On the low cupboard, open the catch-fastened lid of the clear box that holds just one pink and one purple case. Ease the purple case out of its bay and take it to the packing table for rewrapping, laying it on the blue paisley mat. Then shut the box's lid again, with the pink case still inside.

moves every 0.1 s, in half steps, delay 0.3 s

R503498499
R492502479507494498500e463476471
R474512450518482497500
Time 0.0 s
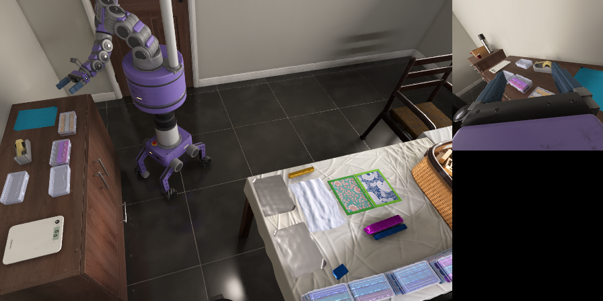C551 R296744546452508412413512548094e337700644

R464520428524476497500
R463524425526474498500
R471526426526474498500
R475530427526476498500
R483534429526476498500
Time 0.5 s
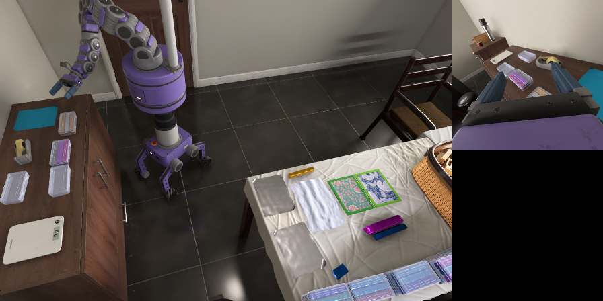C551 R290747535465520408408509537094e323690631

R488536431525474500500
R494540433525474500500
R500544435525474500500
R505546439525474502500
R512548441525474502500
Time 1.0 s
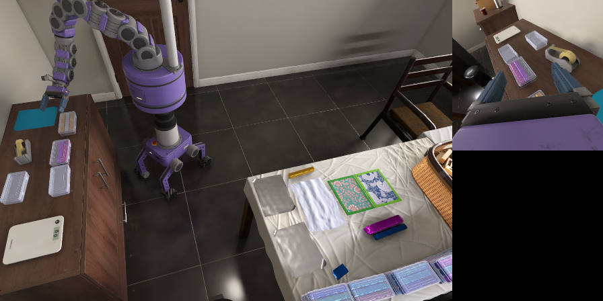C551 R283757515489541410401505514094e304677598

R516548444525474502500
R521550446523472501500
R525552447523472501500
R530556451523472501500
R524538466516478503500
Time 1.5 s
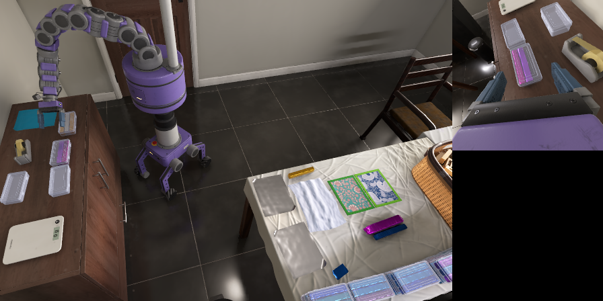C551 R286770498512560421401505489094e297677568

R515516486
hold
hold
hold
hold
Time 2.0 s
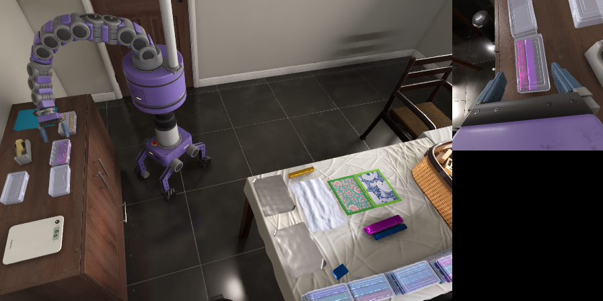C551 R291780489524570433404507472094e297683549

hold
R504494501
hold
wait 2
R508510475500502500500
R511524451502504501500
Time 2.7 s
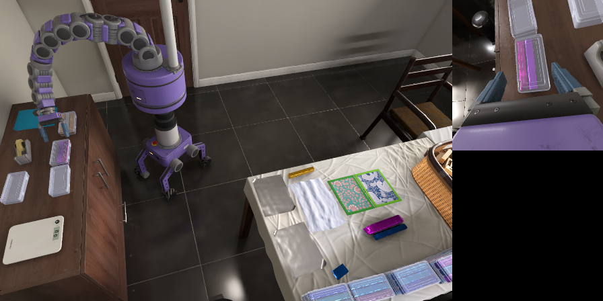C551 R291780489524570433404507473094e297682549

R514530442502504501500
R512526449
R510526469
R504526487500502500500
R503518497
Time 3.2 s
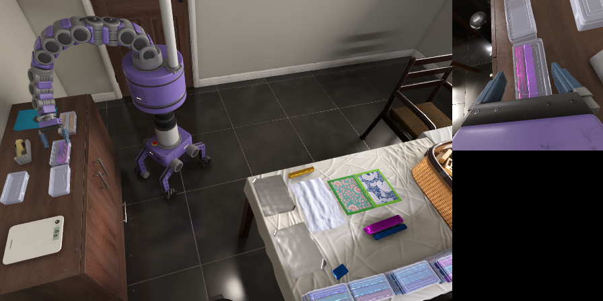C551 R292784481523571433404507474094e299687542

R503508499
R502500501
R502498501
hold
R502496501499500502491
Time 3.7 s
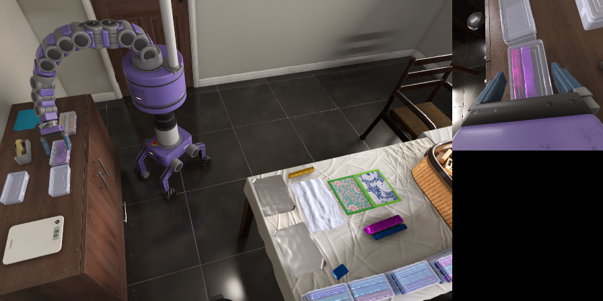C551 R293791477523571433403508475094e300693538

hold
hold
R503498499500500500491
hold
hold
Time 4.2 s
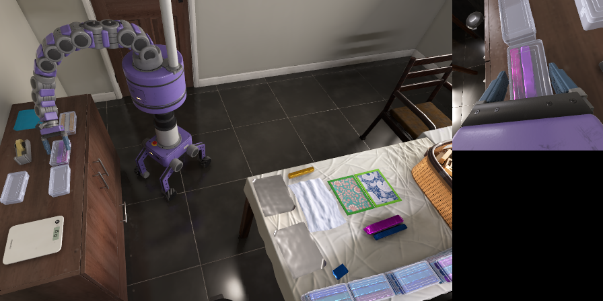C551 R293791477522571433403507475085e300693539

hold
R504498501500500500491
hold
hold
R508488501495500515500
R514478502492500531500
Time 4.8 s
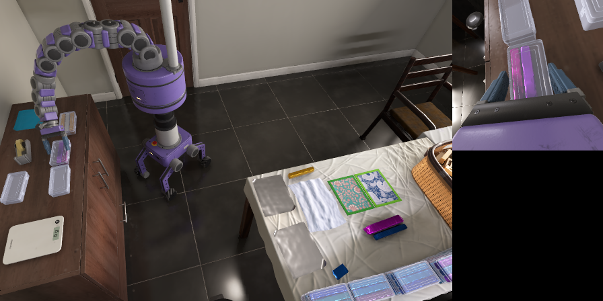C551 R293791477522571433403507475081e300693538

R520478504491500535500
R520484504493500536500
R518486502490500537500
R522490505490500537500
R522488503490500537500e524510524
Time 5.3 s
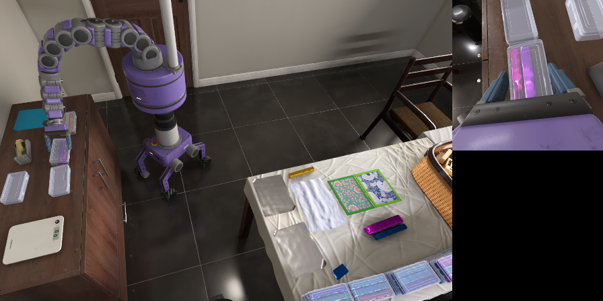C551 R295787477507570429404485476081e304688539

R524490503492500537500e522516517
R519492506492498537500e523528533
R520492502490498537500e526540538
R522494505490498537500e521544528
R523496505490500537500e518546516
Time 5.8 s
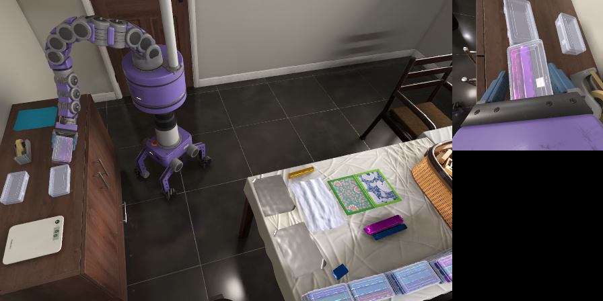C551 R300786478484562423415452479081e312690547

R517496505490500537500e517552512
R517498505490500537500e515552505
R521502507490500537500
R521508507489500534500
R513508504493500521500
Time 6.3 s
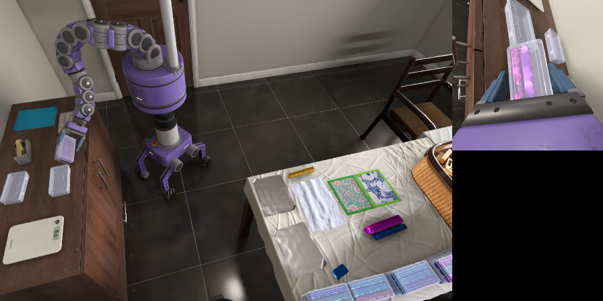C551 R305785479465547419437424484081e318701555

R511510504498498508500
R510504503
R510504503
R511504504
R514506502
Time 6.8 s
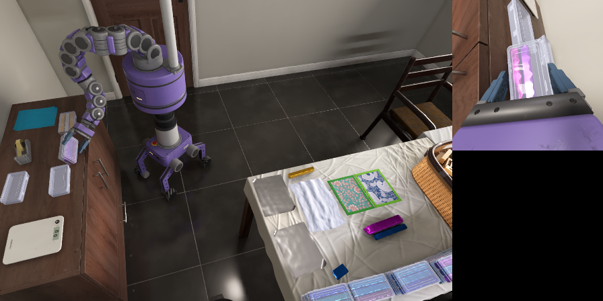C551 R309787480457534416454412488081e321713554

R512506502
R512506502
hold
hold
hold
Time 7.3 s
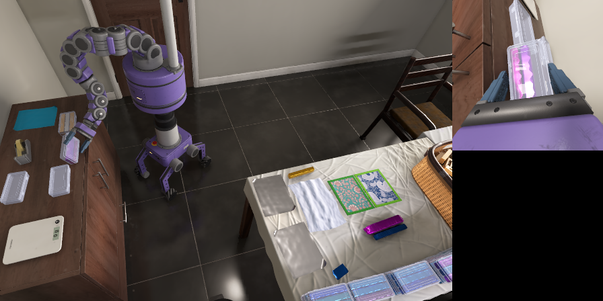C551 R311788481456533416456411488081e321714554

R510508501
R512510502
R514512502
R516512503
R516512503
R513514504
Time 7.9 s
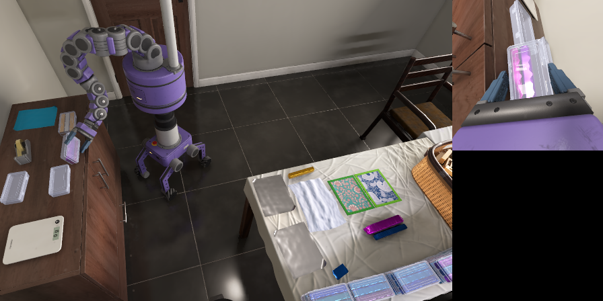C551 R311788481456532416456411488081e322715554

hold
R506514502503502490500
hold
hold
R502506501
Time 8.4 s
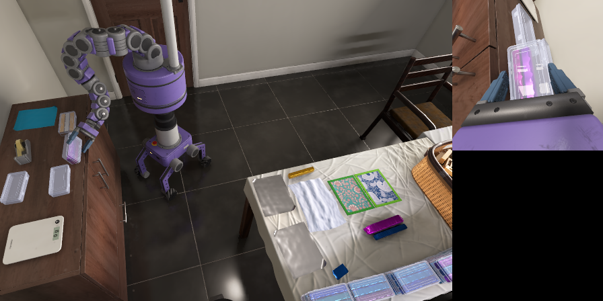C551 R314788482456532416457411489081e322716554

R502498501504502489500
R496494499507502479500
R490490497508500467500
R487488496510500463500
R486490498509500465500e480442496
R489490496509500465500e481444486
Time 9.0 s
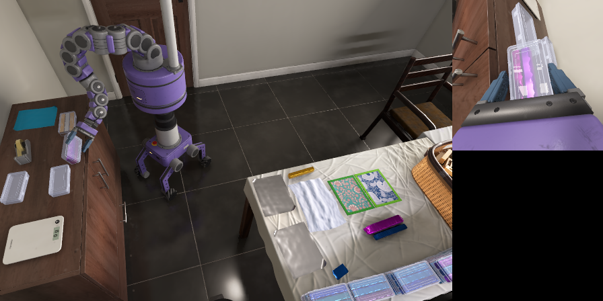C551 R313787481459539417447416487081e321713556

R486492498509500465500
R484492497508500467500
R482492496508500467500
R484494497508500467500
R481498500508500467500
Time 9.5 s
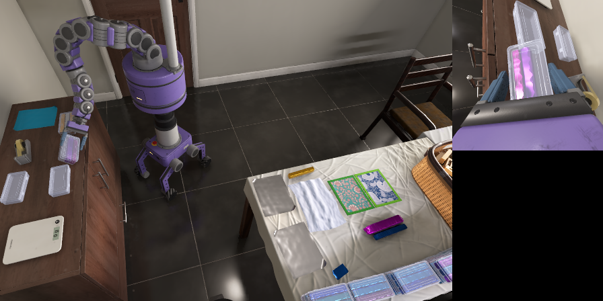C551 R308785480476557421422440481081e317697556

R484500499509502465500
R485502500509502465500
R484502499509502465500
R486504498509502465500
R486506498509502465500
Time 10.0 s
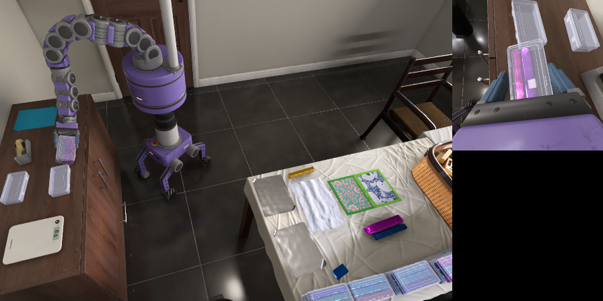C551 R303785479496567426408469476081e310687546

R488510498509502465500
R488510498507502464500
R490512499508502467512
R493506502504502480500
hold
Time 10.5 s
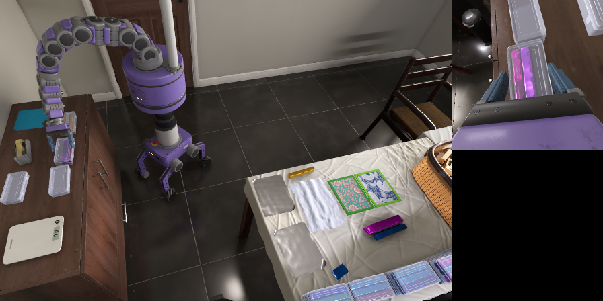C551 R300788478520571432403503475081e304687538

R501498503501502498500
hold
hold
R501498498499500504500
R504506493497500510500
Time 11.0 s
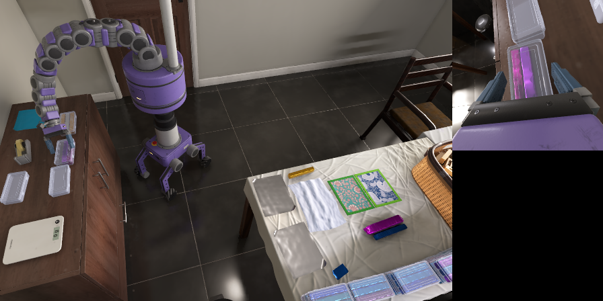C551 R298790478528570435404516476093e300692539

R506516489495500515500
R508520488494500519500
R507518490496500520500
R501514492498500514500
R493508496
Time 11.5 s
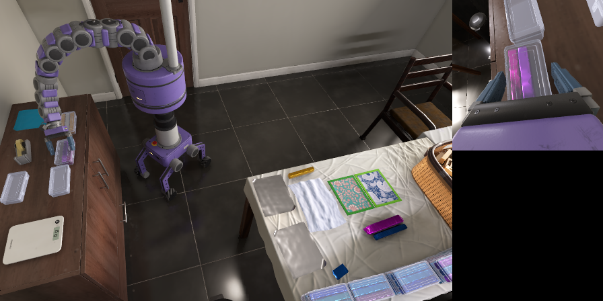C551 R298792476523570433403508476093e302693538

R492496498
R490482499
R490472499
R490464497
R489456496
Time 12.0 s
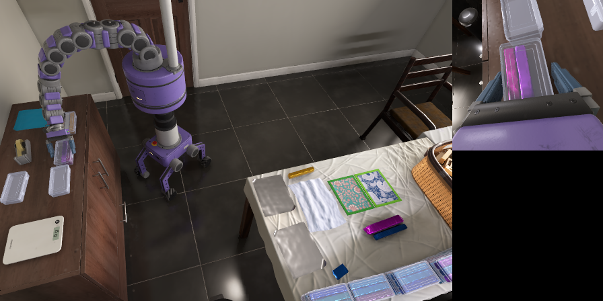C551 R297795475517571432403500475093e303696536

R482450496
R475446494
R465444491
R452448487
R438458484
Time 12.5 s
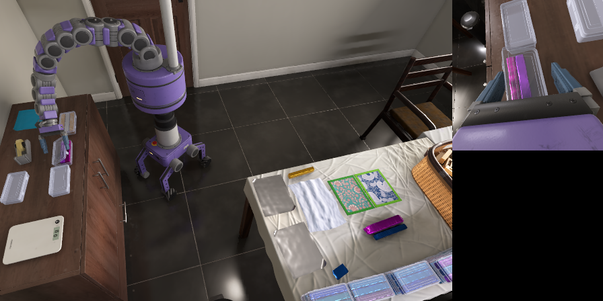C551 R293784474517571432403500475093e303688536

R423470478
R414480475
R437490486
R473496498
Re500508494
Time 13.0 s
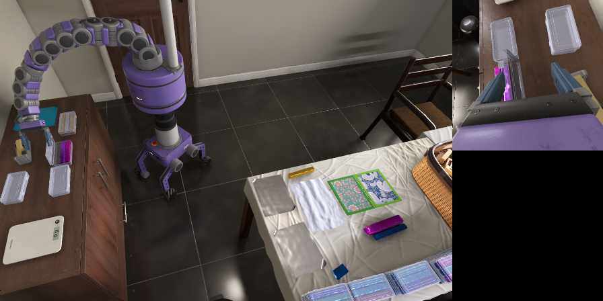C551 R276773469518571432403500475093e298684538

hold
hold
R504498501
hold
R510500503501500498491
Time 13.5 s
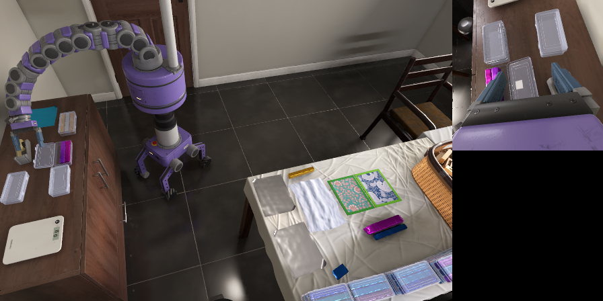C551 R269773468517571432403500476093e295688538

R526502510502500492500
R539504515504500489500
R545506516504500487491
R545504516502500486500
R546506519502500486491
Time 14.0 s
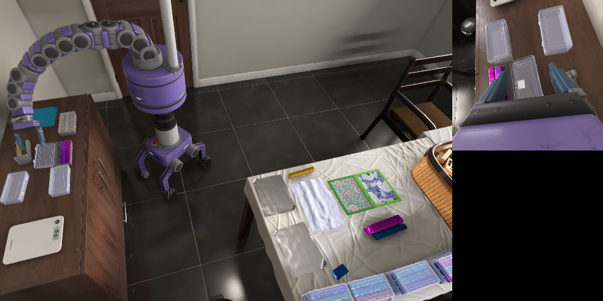C551 R273774469520571432403504476084e295688538

R546508519504500487500
R545510516504498487491
R543516516504498487500
R540526513505500485491
R539532510504500482500
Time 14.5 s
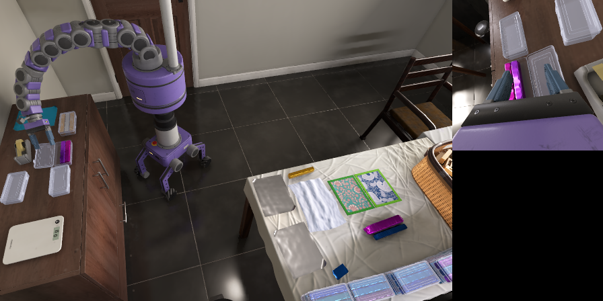C551 R284776474528570434404517477062e296686539

R535536509504500482491
R529532509505500485500
R517518505502500492491
R508504501
hold
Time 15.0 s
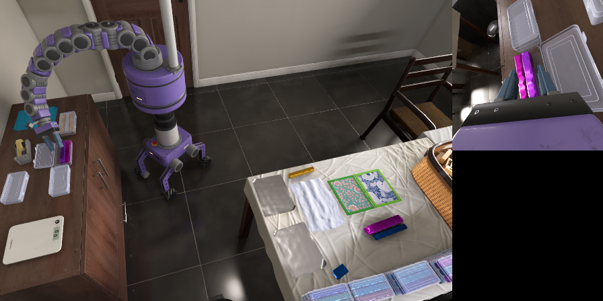C551 R294785477539567437408532477040e296693540

hold
R502498501500498500500
R501502498500496500500
R499504496500494500500
R499506496500494500500
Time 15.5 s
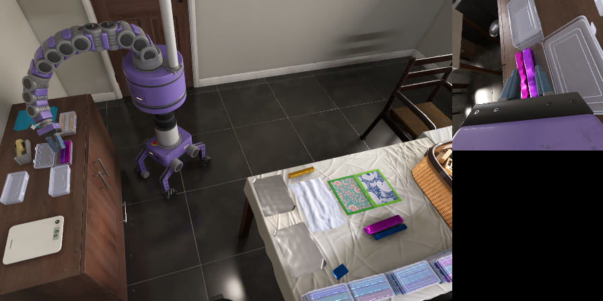C551 R295787477541567437409534477031e296696539

R501506496500494500500
R503508499
R503508499
R502506501
R502504501
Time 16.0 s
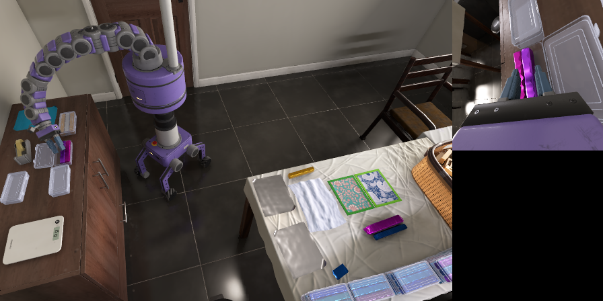C551 R295789476544566440410535472031e295700538

R502504501
R503504499
R504504499
R504502501
R504502501
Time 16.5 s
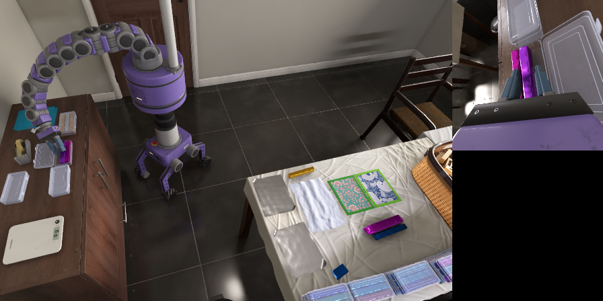C551 R295791476544566440410535472031e295702538

R502496501
hold
hold
hold
hold
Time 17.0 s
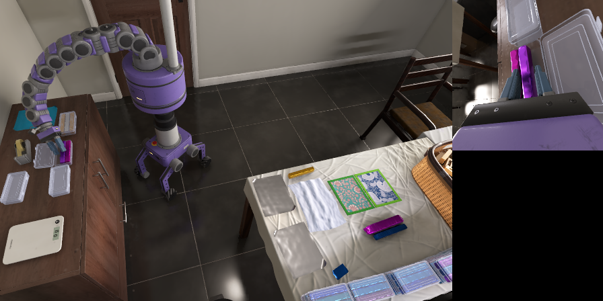C551 R295792476544566440410535473031e295703538

hold
R502496501500500500497
R502496501499500502496
R500498500
R496498499499500504500
R492498498498500506500
R492496498497500510500
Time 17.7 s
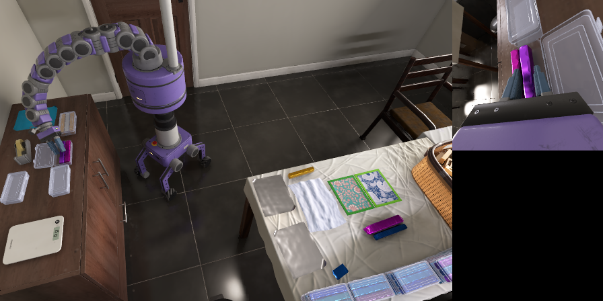C551 R295792476544567440410534472027e295703538

R494498498495500515500
R498498499493502521500
R501498498493500523500
R502500501492500525500
R503500499492500525500
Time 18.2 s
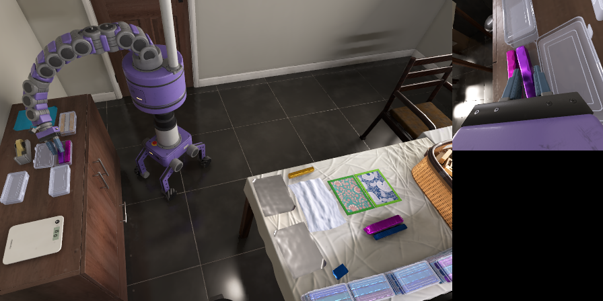C551 R292792475537568437407525472027e296701538

R506502502495500523500
R506500502496500518500
R504500501499500510500
hold
hold
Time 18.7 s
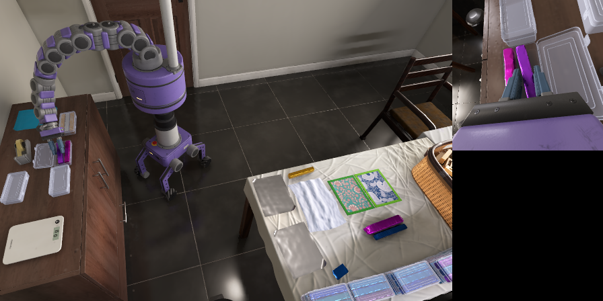C551 R293793475522571433404502471027e300696538

R502496501500500500497
R502496501500500500496
R502496501500500500497
hold
hold
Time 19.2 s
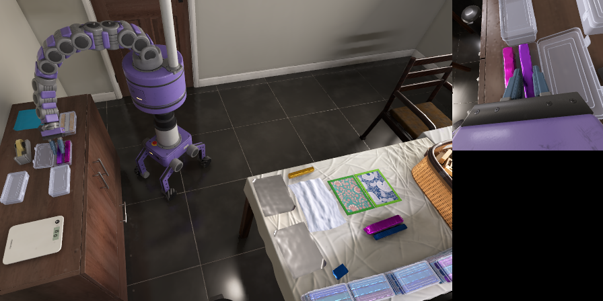C551 R293793475520571432404500471024e300695537

hold
R502496501500500500497
R502496501500500500496
R502496501500500500508
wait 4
R504478501
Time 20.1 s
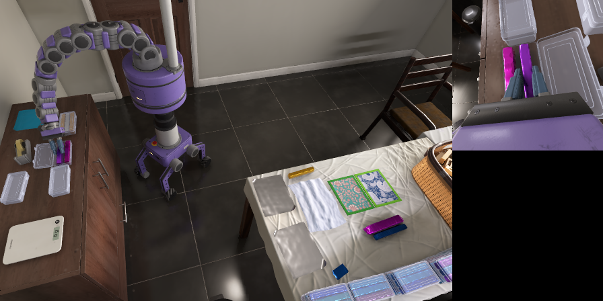C551 R293793475521571433404500471022e300695537

R504456499
R508432494500502500500
R519420487500504500500
R541424465500510500500
R560438443500516500500
R572450431500518500500
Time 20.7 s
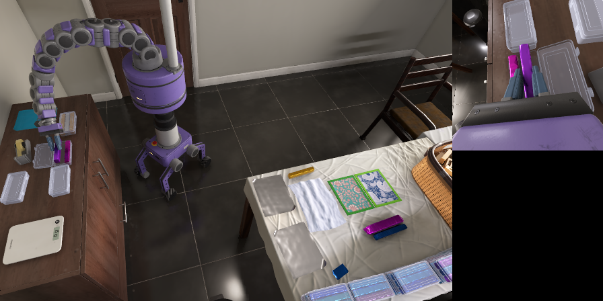C551 R293783475519571432404500472022e302687537

R575452429500520500500
R572452431502520501500
R569456436502518501500e570462451
R544472460500512500500e546478466
R516488488
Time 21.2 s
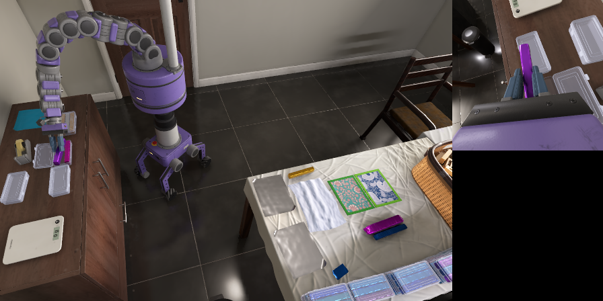C551 R309767458508570429401499488022e316670528

hold
hold
hold
R499496502
B499502501
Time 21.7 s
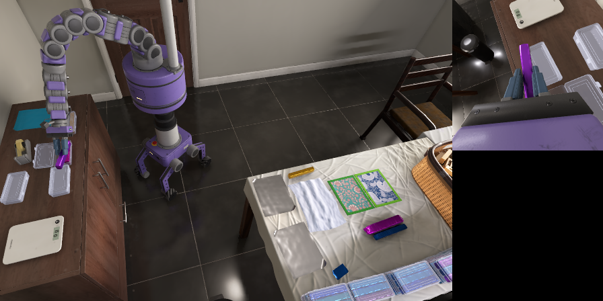C551 R317763451503571429400500495022e326665521

B496507505
B492515510
B487524515
B482531520
B478538524
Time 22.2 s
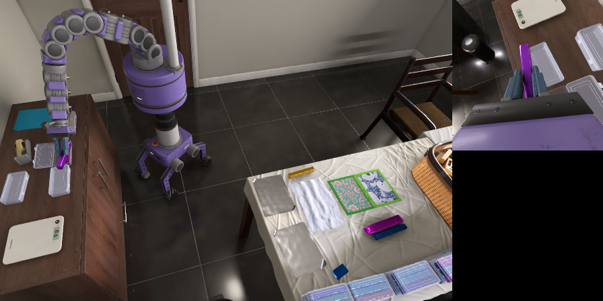C551 R320763450504570429400500494022e328665521

B475543529
B472548532
B469552535
B467555538
B465557540
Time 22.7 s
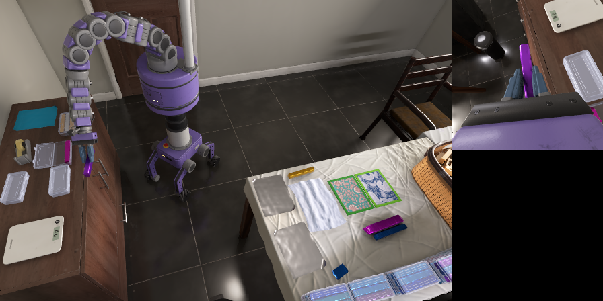C551 R356763439510571430401500485022e355665511

B464559540
B464560540
B465559540
B466557539
B468554537
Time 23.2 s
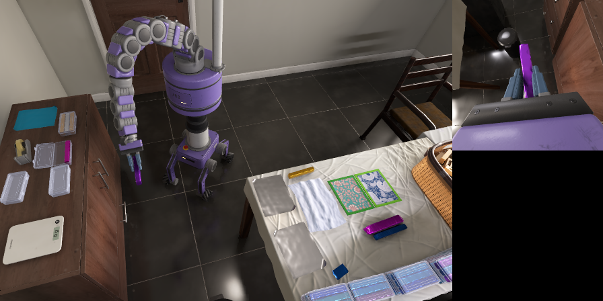C551 R415763429520571432404500471022e402665500

B470551534
B473546531
B476540527
B480534523
B484527519
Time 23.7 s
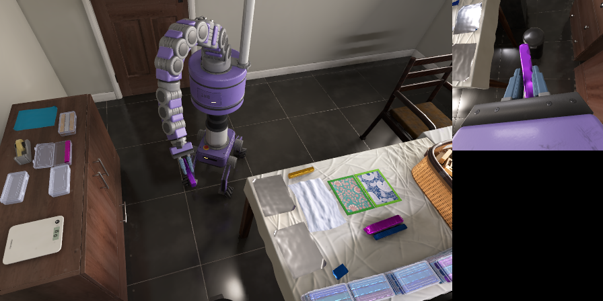C551 R473763428529571436409499458022e450665496

B489520514
B494512508
B498506503
B499506503
B499513508
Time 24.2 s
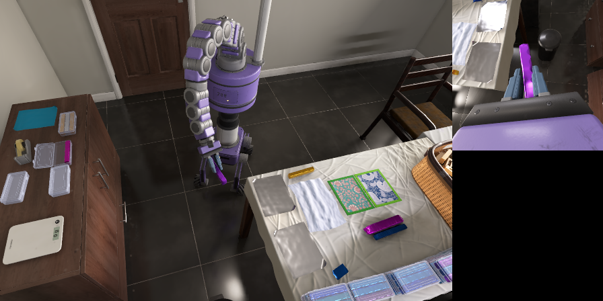C551 R503763430534571438413499451022e477665497

B499523513
B498533518
B498542523
B497548528
B496554532
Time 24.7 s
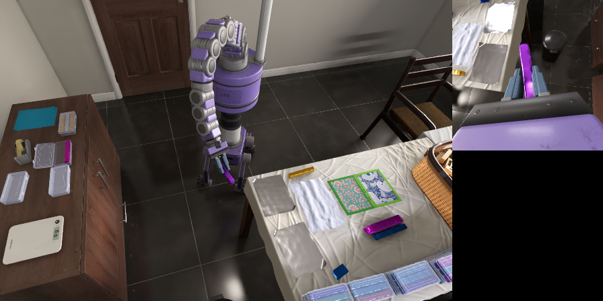C551 R513762429537570439414500449022e487665495

B495558535
B495562537
B495566539
B494568541
B494569541
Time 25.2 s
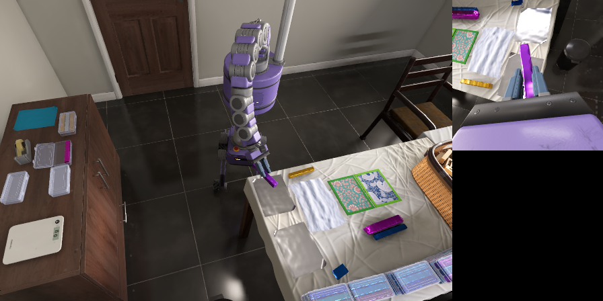C551 R563763425543571444421500439022e527665489

B494569541
B495567540
B495564538
B495560535
B495555532
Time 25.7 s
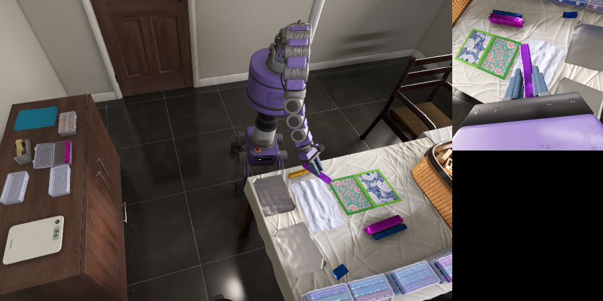C551 R627763430551571451431500428022e580665487

B496549529
B497541525
B498533520
B499525515
B499516509
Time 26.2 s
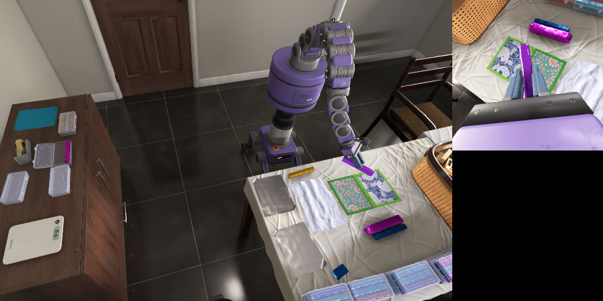C551 R678763441556571457440499420022e625665492

B500507504
hold
hold
hold
hold
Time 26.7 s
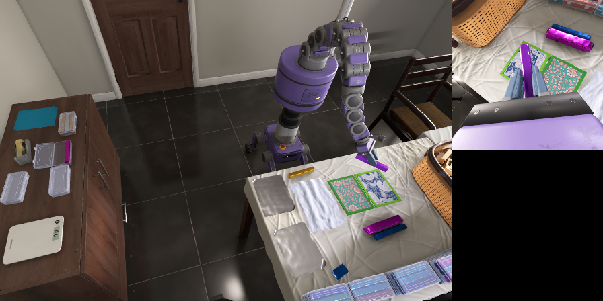C551 R693763446558571460444499417022e641665495

hold
hold
hold
hold
hold
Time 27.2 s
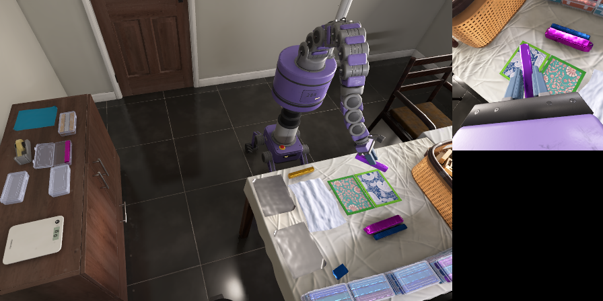C551 R693763445558571460444500417022e642665495

R530530491500510500500
R562564478500518500500
R574580473500522500500
R569578476500524500500
R564574476497524501500
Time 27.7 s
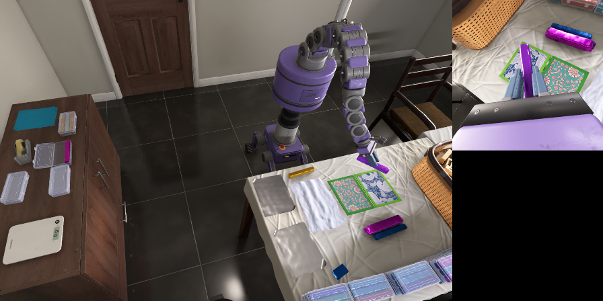C551 R697767444557571458440500420022e645667494

R559574479499522502500
R545564483497516501500
R528558492497510501500
R512548495498506499500
R501544503
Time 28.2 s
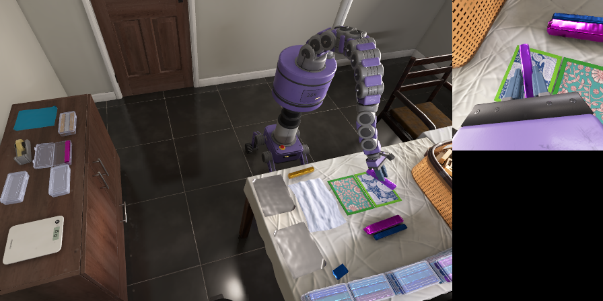C551 R715789437548571448426501433022e669689495

R499524504
hold
hold
hold
hold
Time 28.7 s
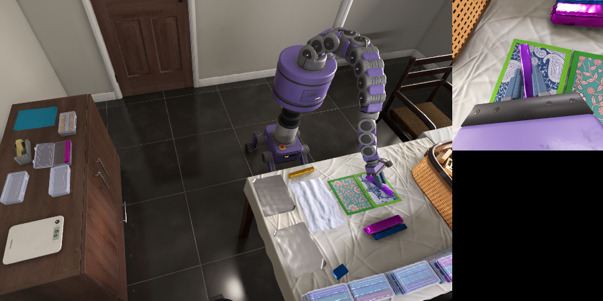C551 R717800436546571446424500435022e678702497

hold
R496496501
hold
R496496499
hold
R497496501
hold
R497498501
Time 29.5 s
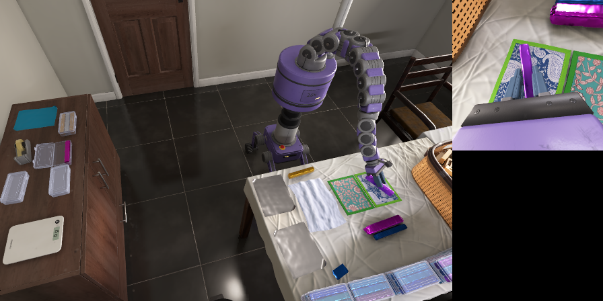C551 R717800435546571446424500435022e678702496

R497502501
R497506501
R499506502
R499504502
R497504501
R497504501
R497504501
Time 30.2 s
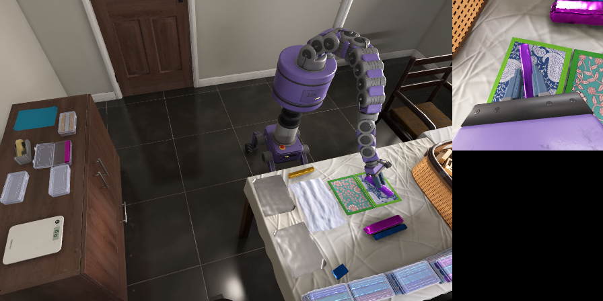C551 R717802435546571446424500435022e678704496

R497496501
R497496501
hold
hold
hold
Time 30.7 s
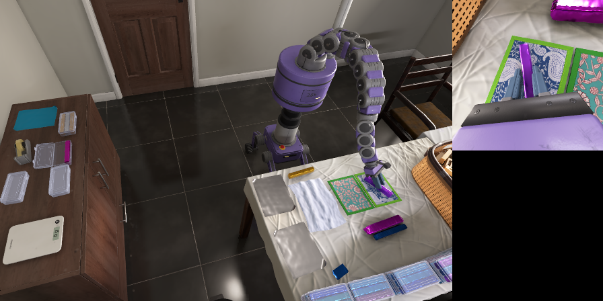C551 R717803435546571446424500435022e678705496

hold
R499496502500500500528
hold
hold
hold
hold
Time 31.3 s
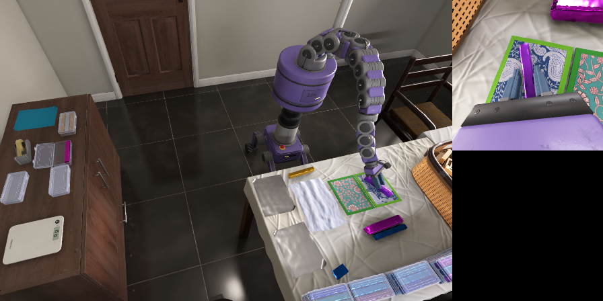C551 R717803435546571446424500435032e679705497

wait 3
R497490501
R497468501
R497446501500500500540
R489438501503502497540
R478444503511504493540
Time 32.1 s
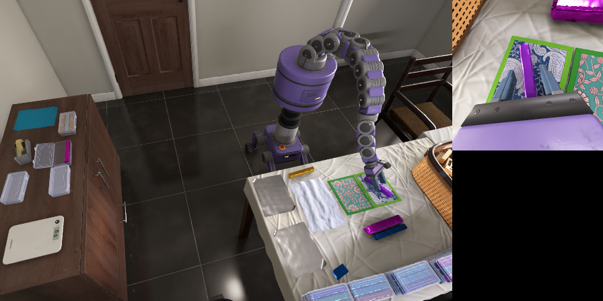C551 R717802436546571446424500435050e678705497

R463450503519508487534
R451458503524512483500
R442458503527512481500
R439460506529512480500
R437462507531514481500
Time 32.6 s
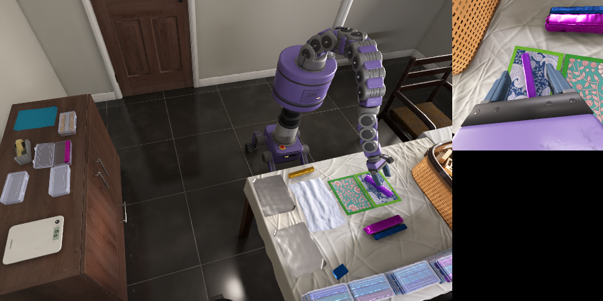C551 R713789436548572449422509438078e670690494

R439460506529514480500
R442458505529512480500
R442458505529512480500
R442460505529512480500
R444460505529514480500
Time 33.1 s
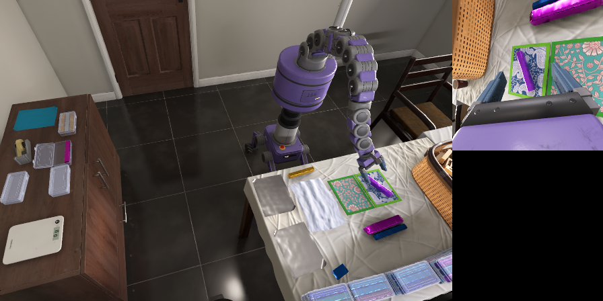C551 R699778436555574461419537454094e653679488

R443460507529514480500
R444460505528512479500
R444458503528512479500
R449460503524512483500
R470474503516506488500
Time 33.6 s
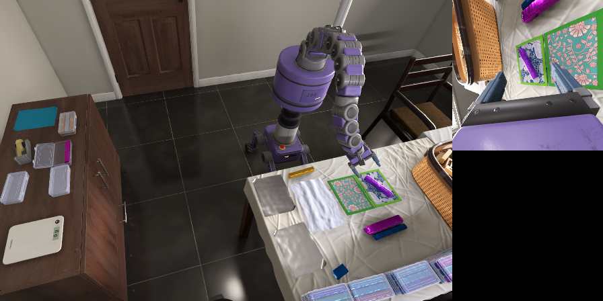C551 R683767436564572473423560478094e636672486

R491492503506502495500
hold
hold
R501496503
hold
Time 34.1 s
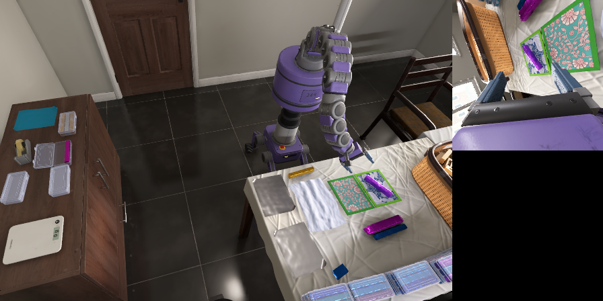C551 R673760437571567480431572495094e623670486

R504496501
hold
hold
hold
R501498503 B500499499
B501493493
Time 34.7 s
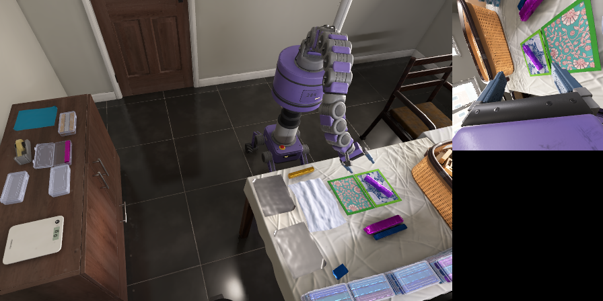C551 R674759436571567480431572495094e624670486

B503482483
B505469472
B507457462
B508448453
B508442446
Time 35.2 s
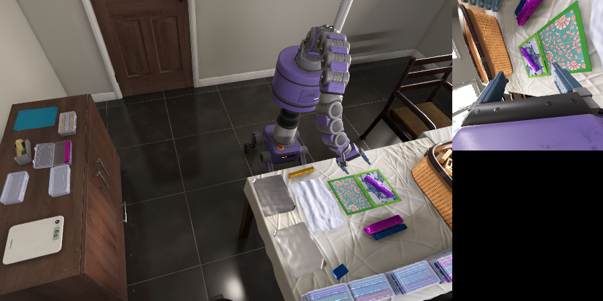C551 R665760434570568477430571497094e618670485

B508438442
B508436440
B508438441
B508441444
B507447449
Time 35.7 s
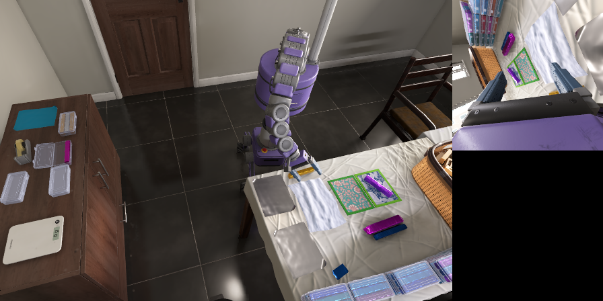C551 R600760421565567464431572510094e568670481

R508496502 B506454457
B505464466
B504475476
B502487487
B503494493
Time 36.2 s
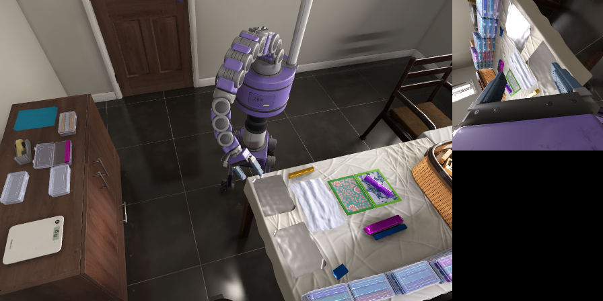C551 R537760421557567452435572523094e516670486

B508491489
B514480479
B521469468
B527459458
B531452450
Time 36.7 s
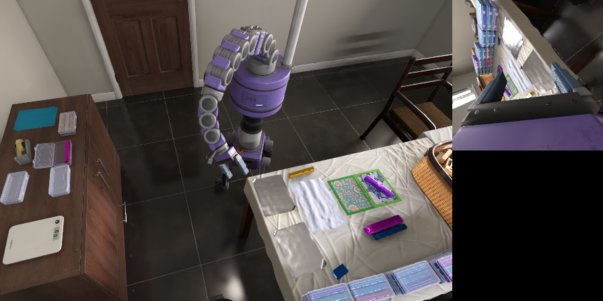C551 R523759421554568449435571527094e503669488

B534449444
B536448441
B536448441
B535449443
B532453446
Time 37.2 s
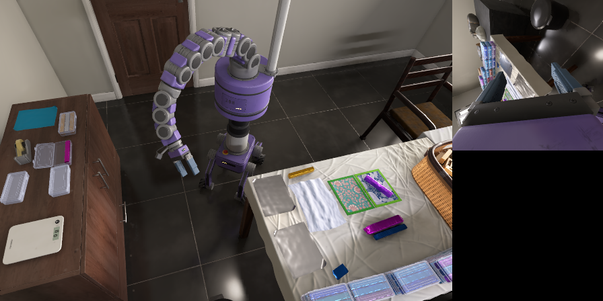C551 R464760424544567440442572538094e459670493

B529458452
B524465460
B518473470
B511483481
B506493492
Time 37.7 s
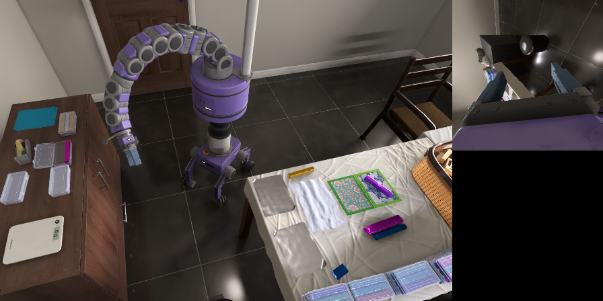C551 R402760437532567433450572549094e411670505

B507497493
B515493485
B525486473
B535478462
B544473454
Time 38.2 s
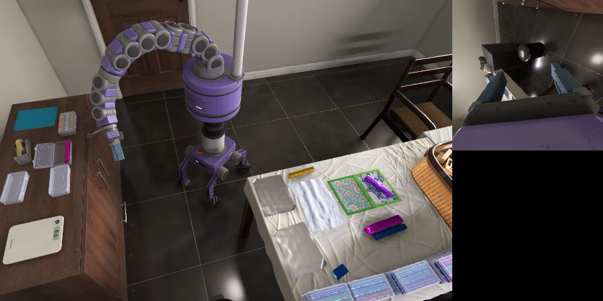C551 R387759442527567431453572552094e396669511

B550469447
B554468442
B556468440
B555468441
B552470444
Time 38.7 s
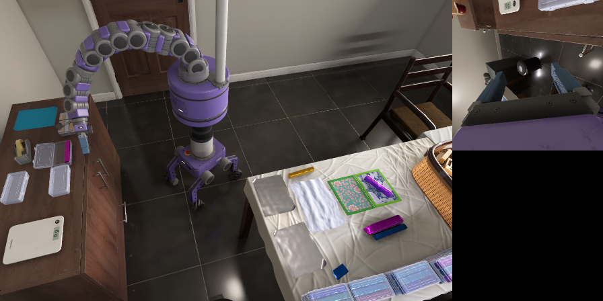C551 R341760454516567428462572559094e364670520

B547473449
B541476456
B533481465
B523487475
B512494486
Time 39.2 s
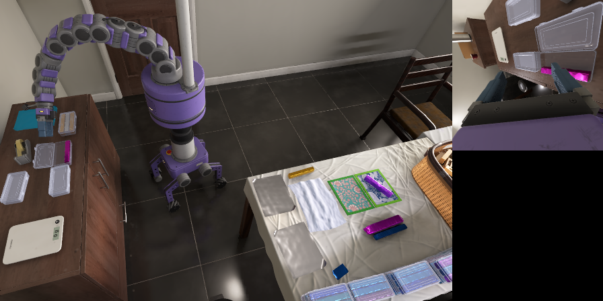C551 R287760479500567426476572565094e324670539

hold
hold
hold
hold
hold
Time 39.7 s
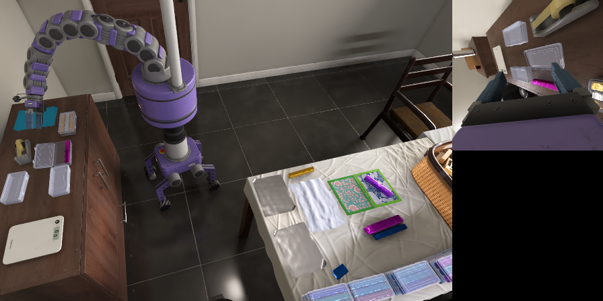C551 R272759489496567426480572566094e310669548

hold
hold
hold
hold
R487536496
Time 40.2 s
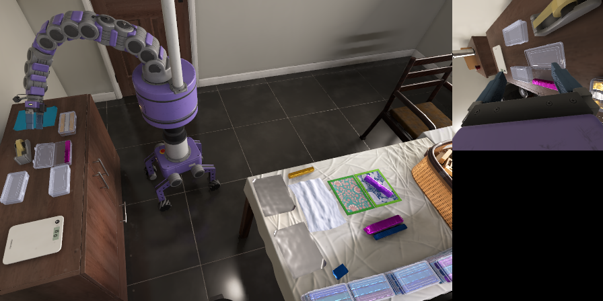C551 R272760489496567426480572567094e310670548

R469576490
R462592488
R466584487
R476566478
R487552467
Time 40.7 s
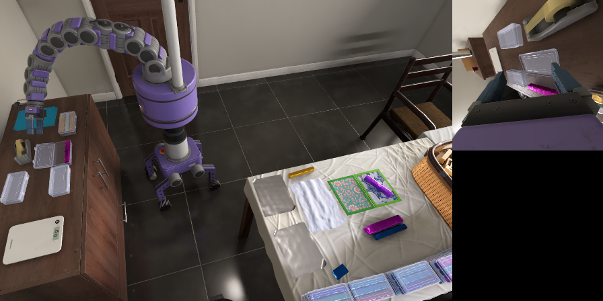C551 R268770487496567426480572566094e307679548

R497538463
R500522466
R501500477
R506480489
R511464497
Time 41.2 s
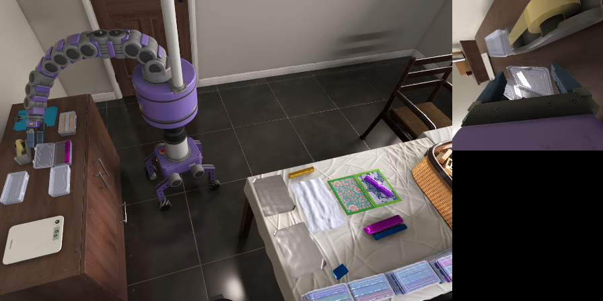C551 R263786480496567426480572566094e303699544

R518456504
R523456507
R531462508
R533466508
R539472510
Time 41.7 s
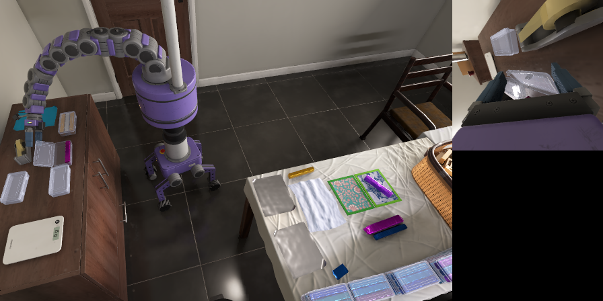C551 R265780479495567426480572566094e304693542

R540480513
R544488514
R544494512
R548502509
R545502496
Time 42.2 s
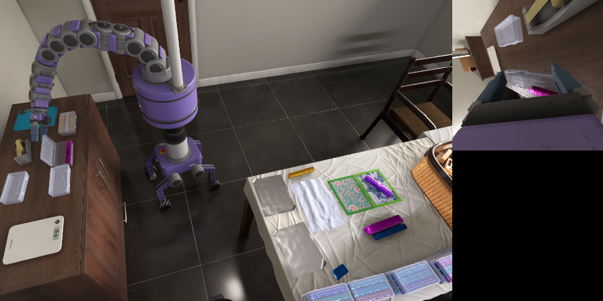C551 R275773482495567426480572566094e308682542

R548500480
R549496471
R549496471
R550500474
R544500474
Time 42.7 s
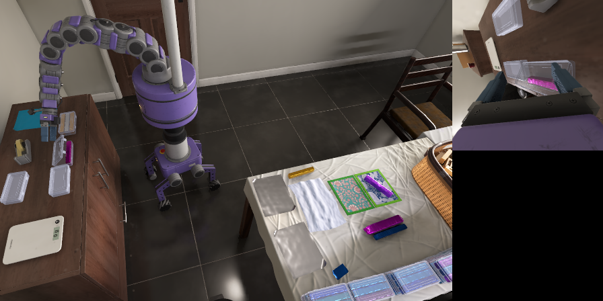C551 R287773480495567426480572566094e313678541

R539506475
R536512480
R528516486
R520518490
R510518495
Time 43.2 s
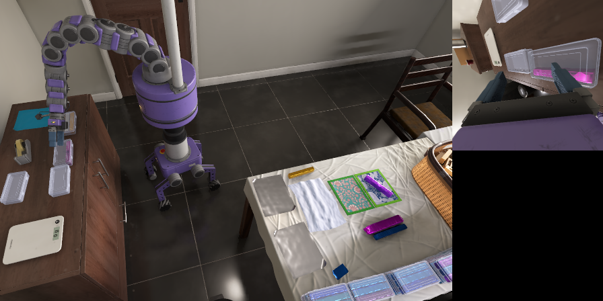C551 R299775473495567426480572567094e317676535

R504514499
R502514501
R501516503
Re497512482
hold
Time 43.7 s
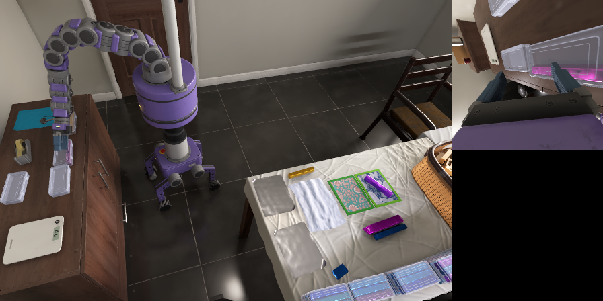C551 R302779471495567426480572566093e318680533

R502506501
hold
R502502501
R501482504
R503458511
R507442523
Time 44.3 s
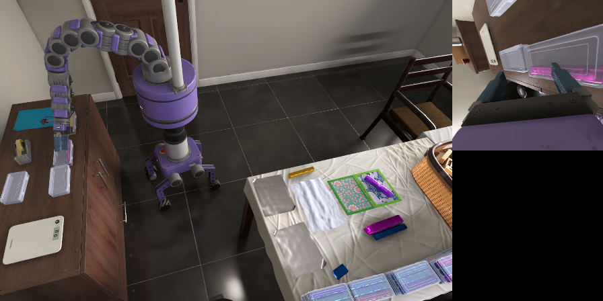C551 R302781471495567426480572567093e318681531

R514438536
R521438547
R525440554
R526438558
R528444557
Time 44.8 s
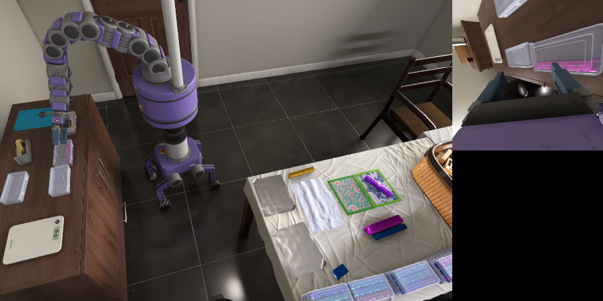C551 R303770476495567426480572567094e320671536

R516462536
hold
hold
hold
R504496501
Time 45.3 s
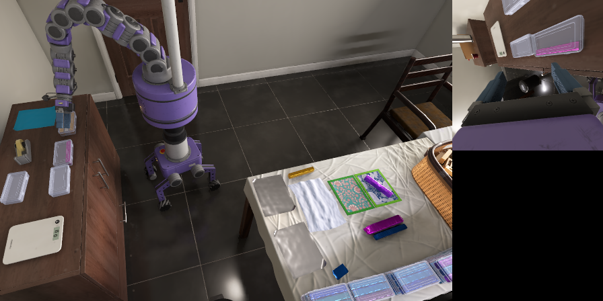C551 R309756489495567426479572567094e325657548

hold
hold
R503498503
hold
hold
hold
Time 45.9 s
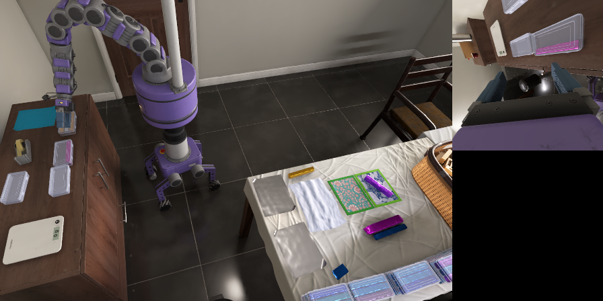C551 R309756489496567426480572567094e325657548

hold
hold
hold
hold
hold
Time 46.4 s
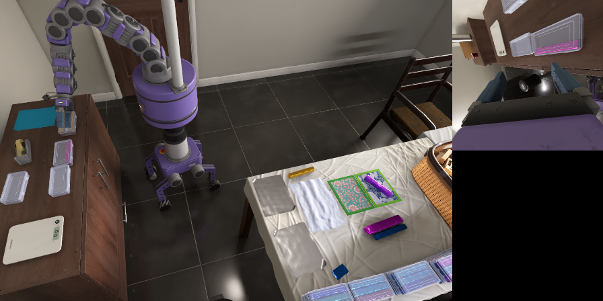C551 R309757489496567426480572567094e325657548

hold
hold
hold
hold
hold
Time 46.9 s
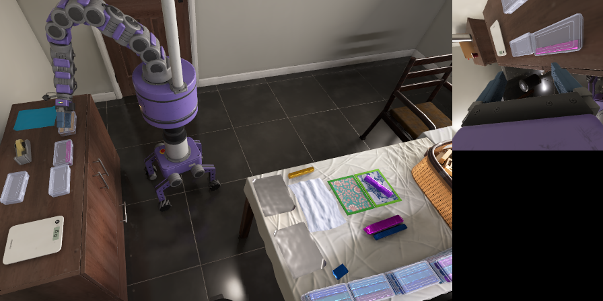C551 R309757489496567426480572567094e325657548

done
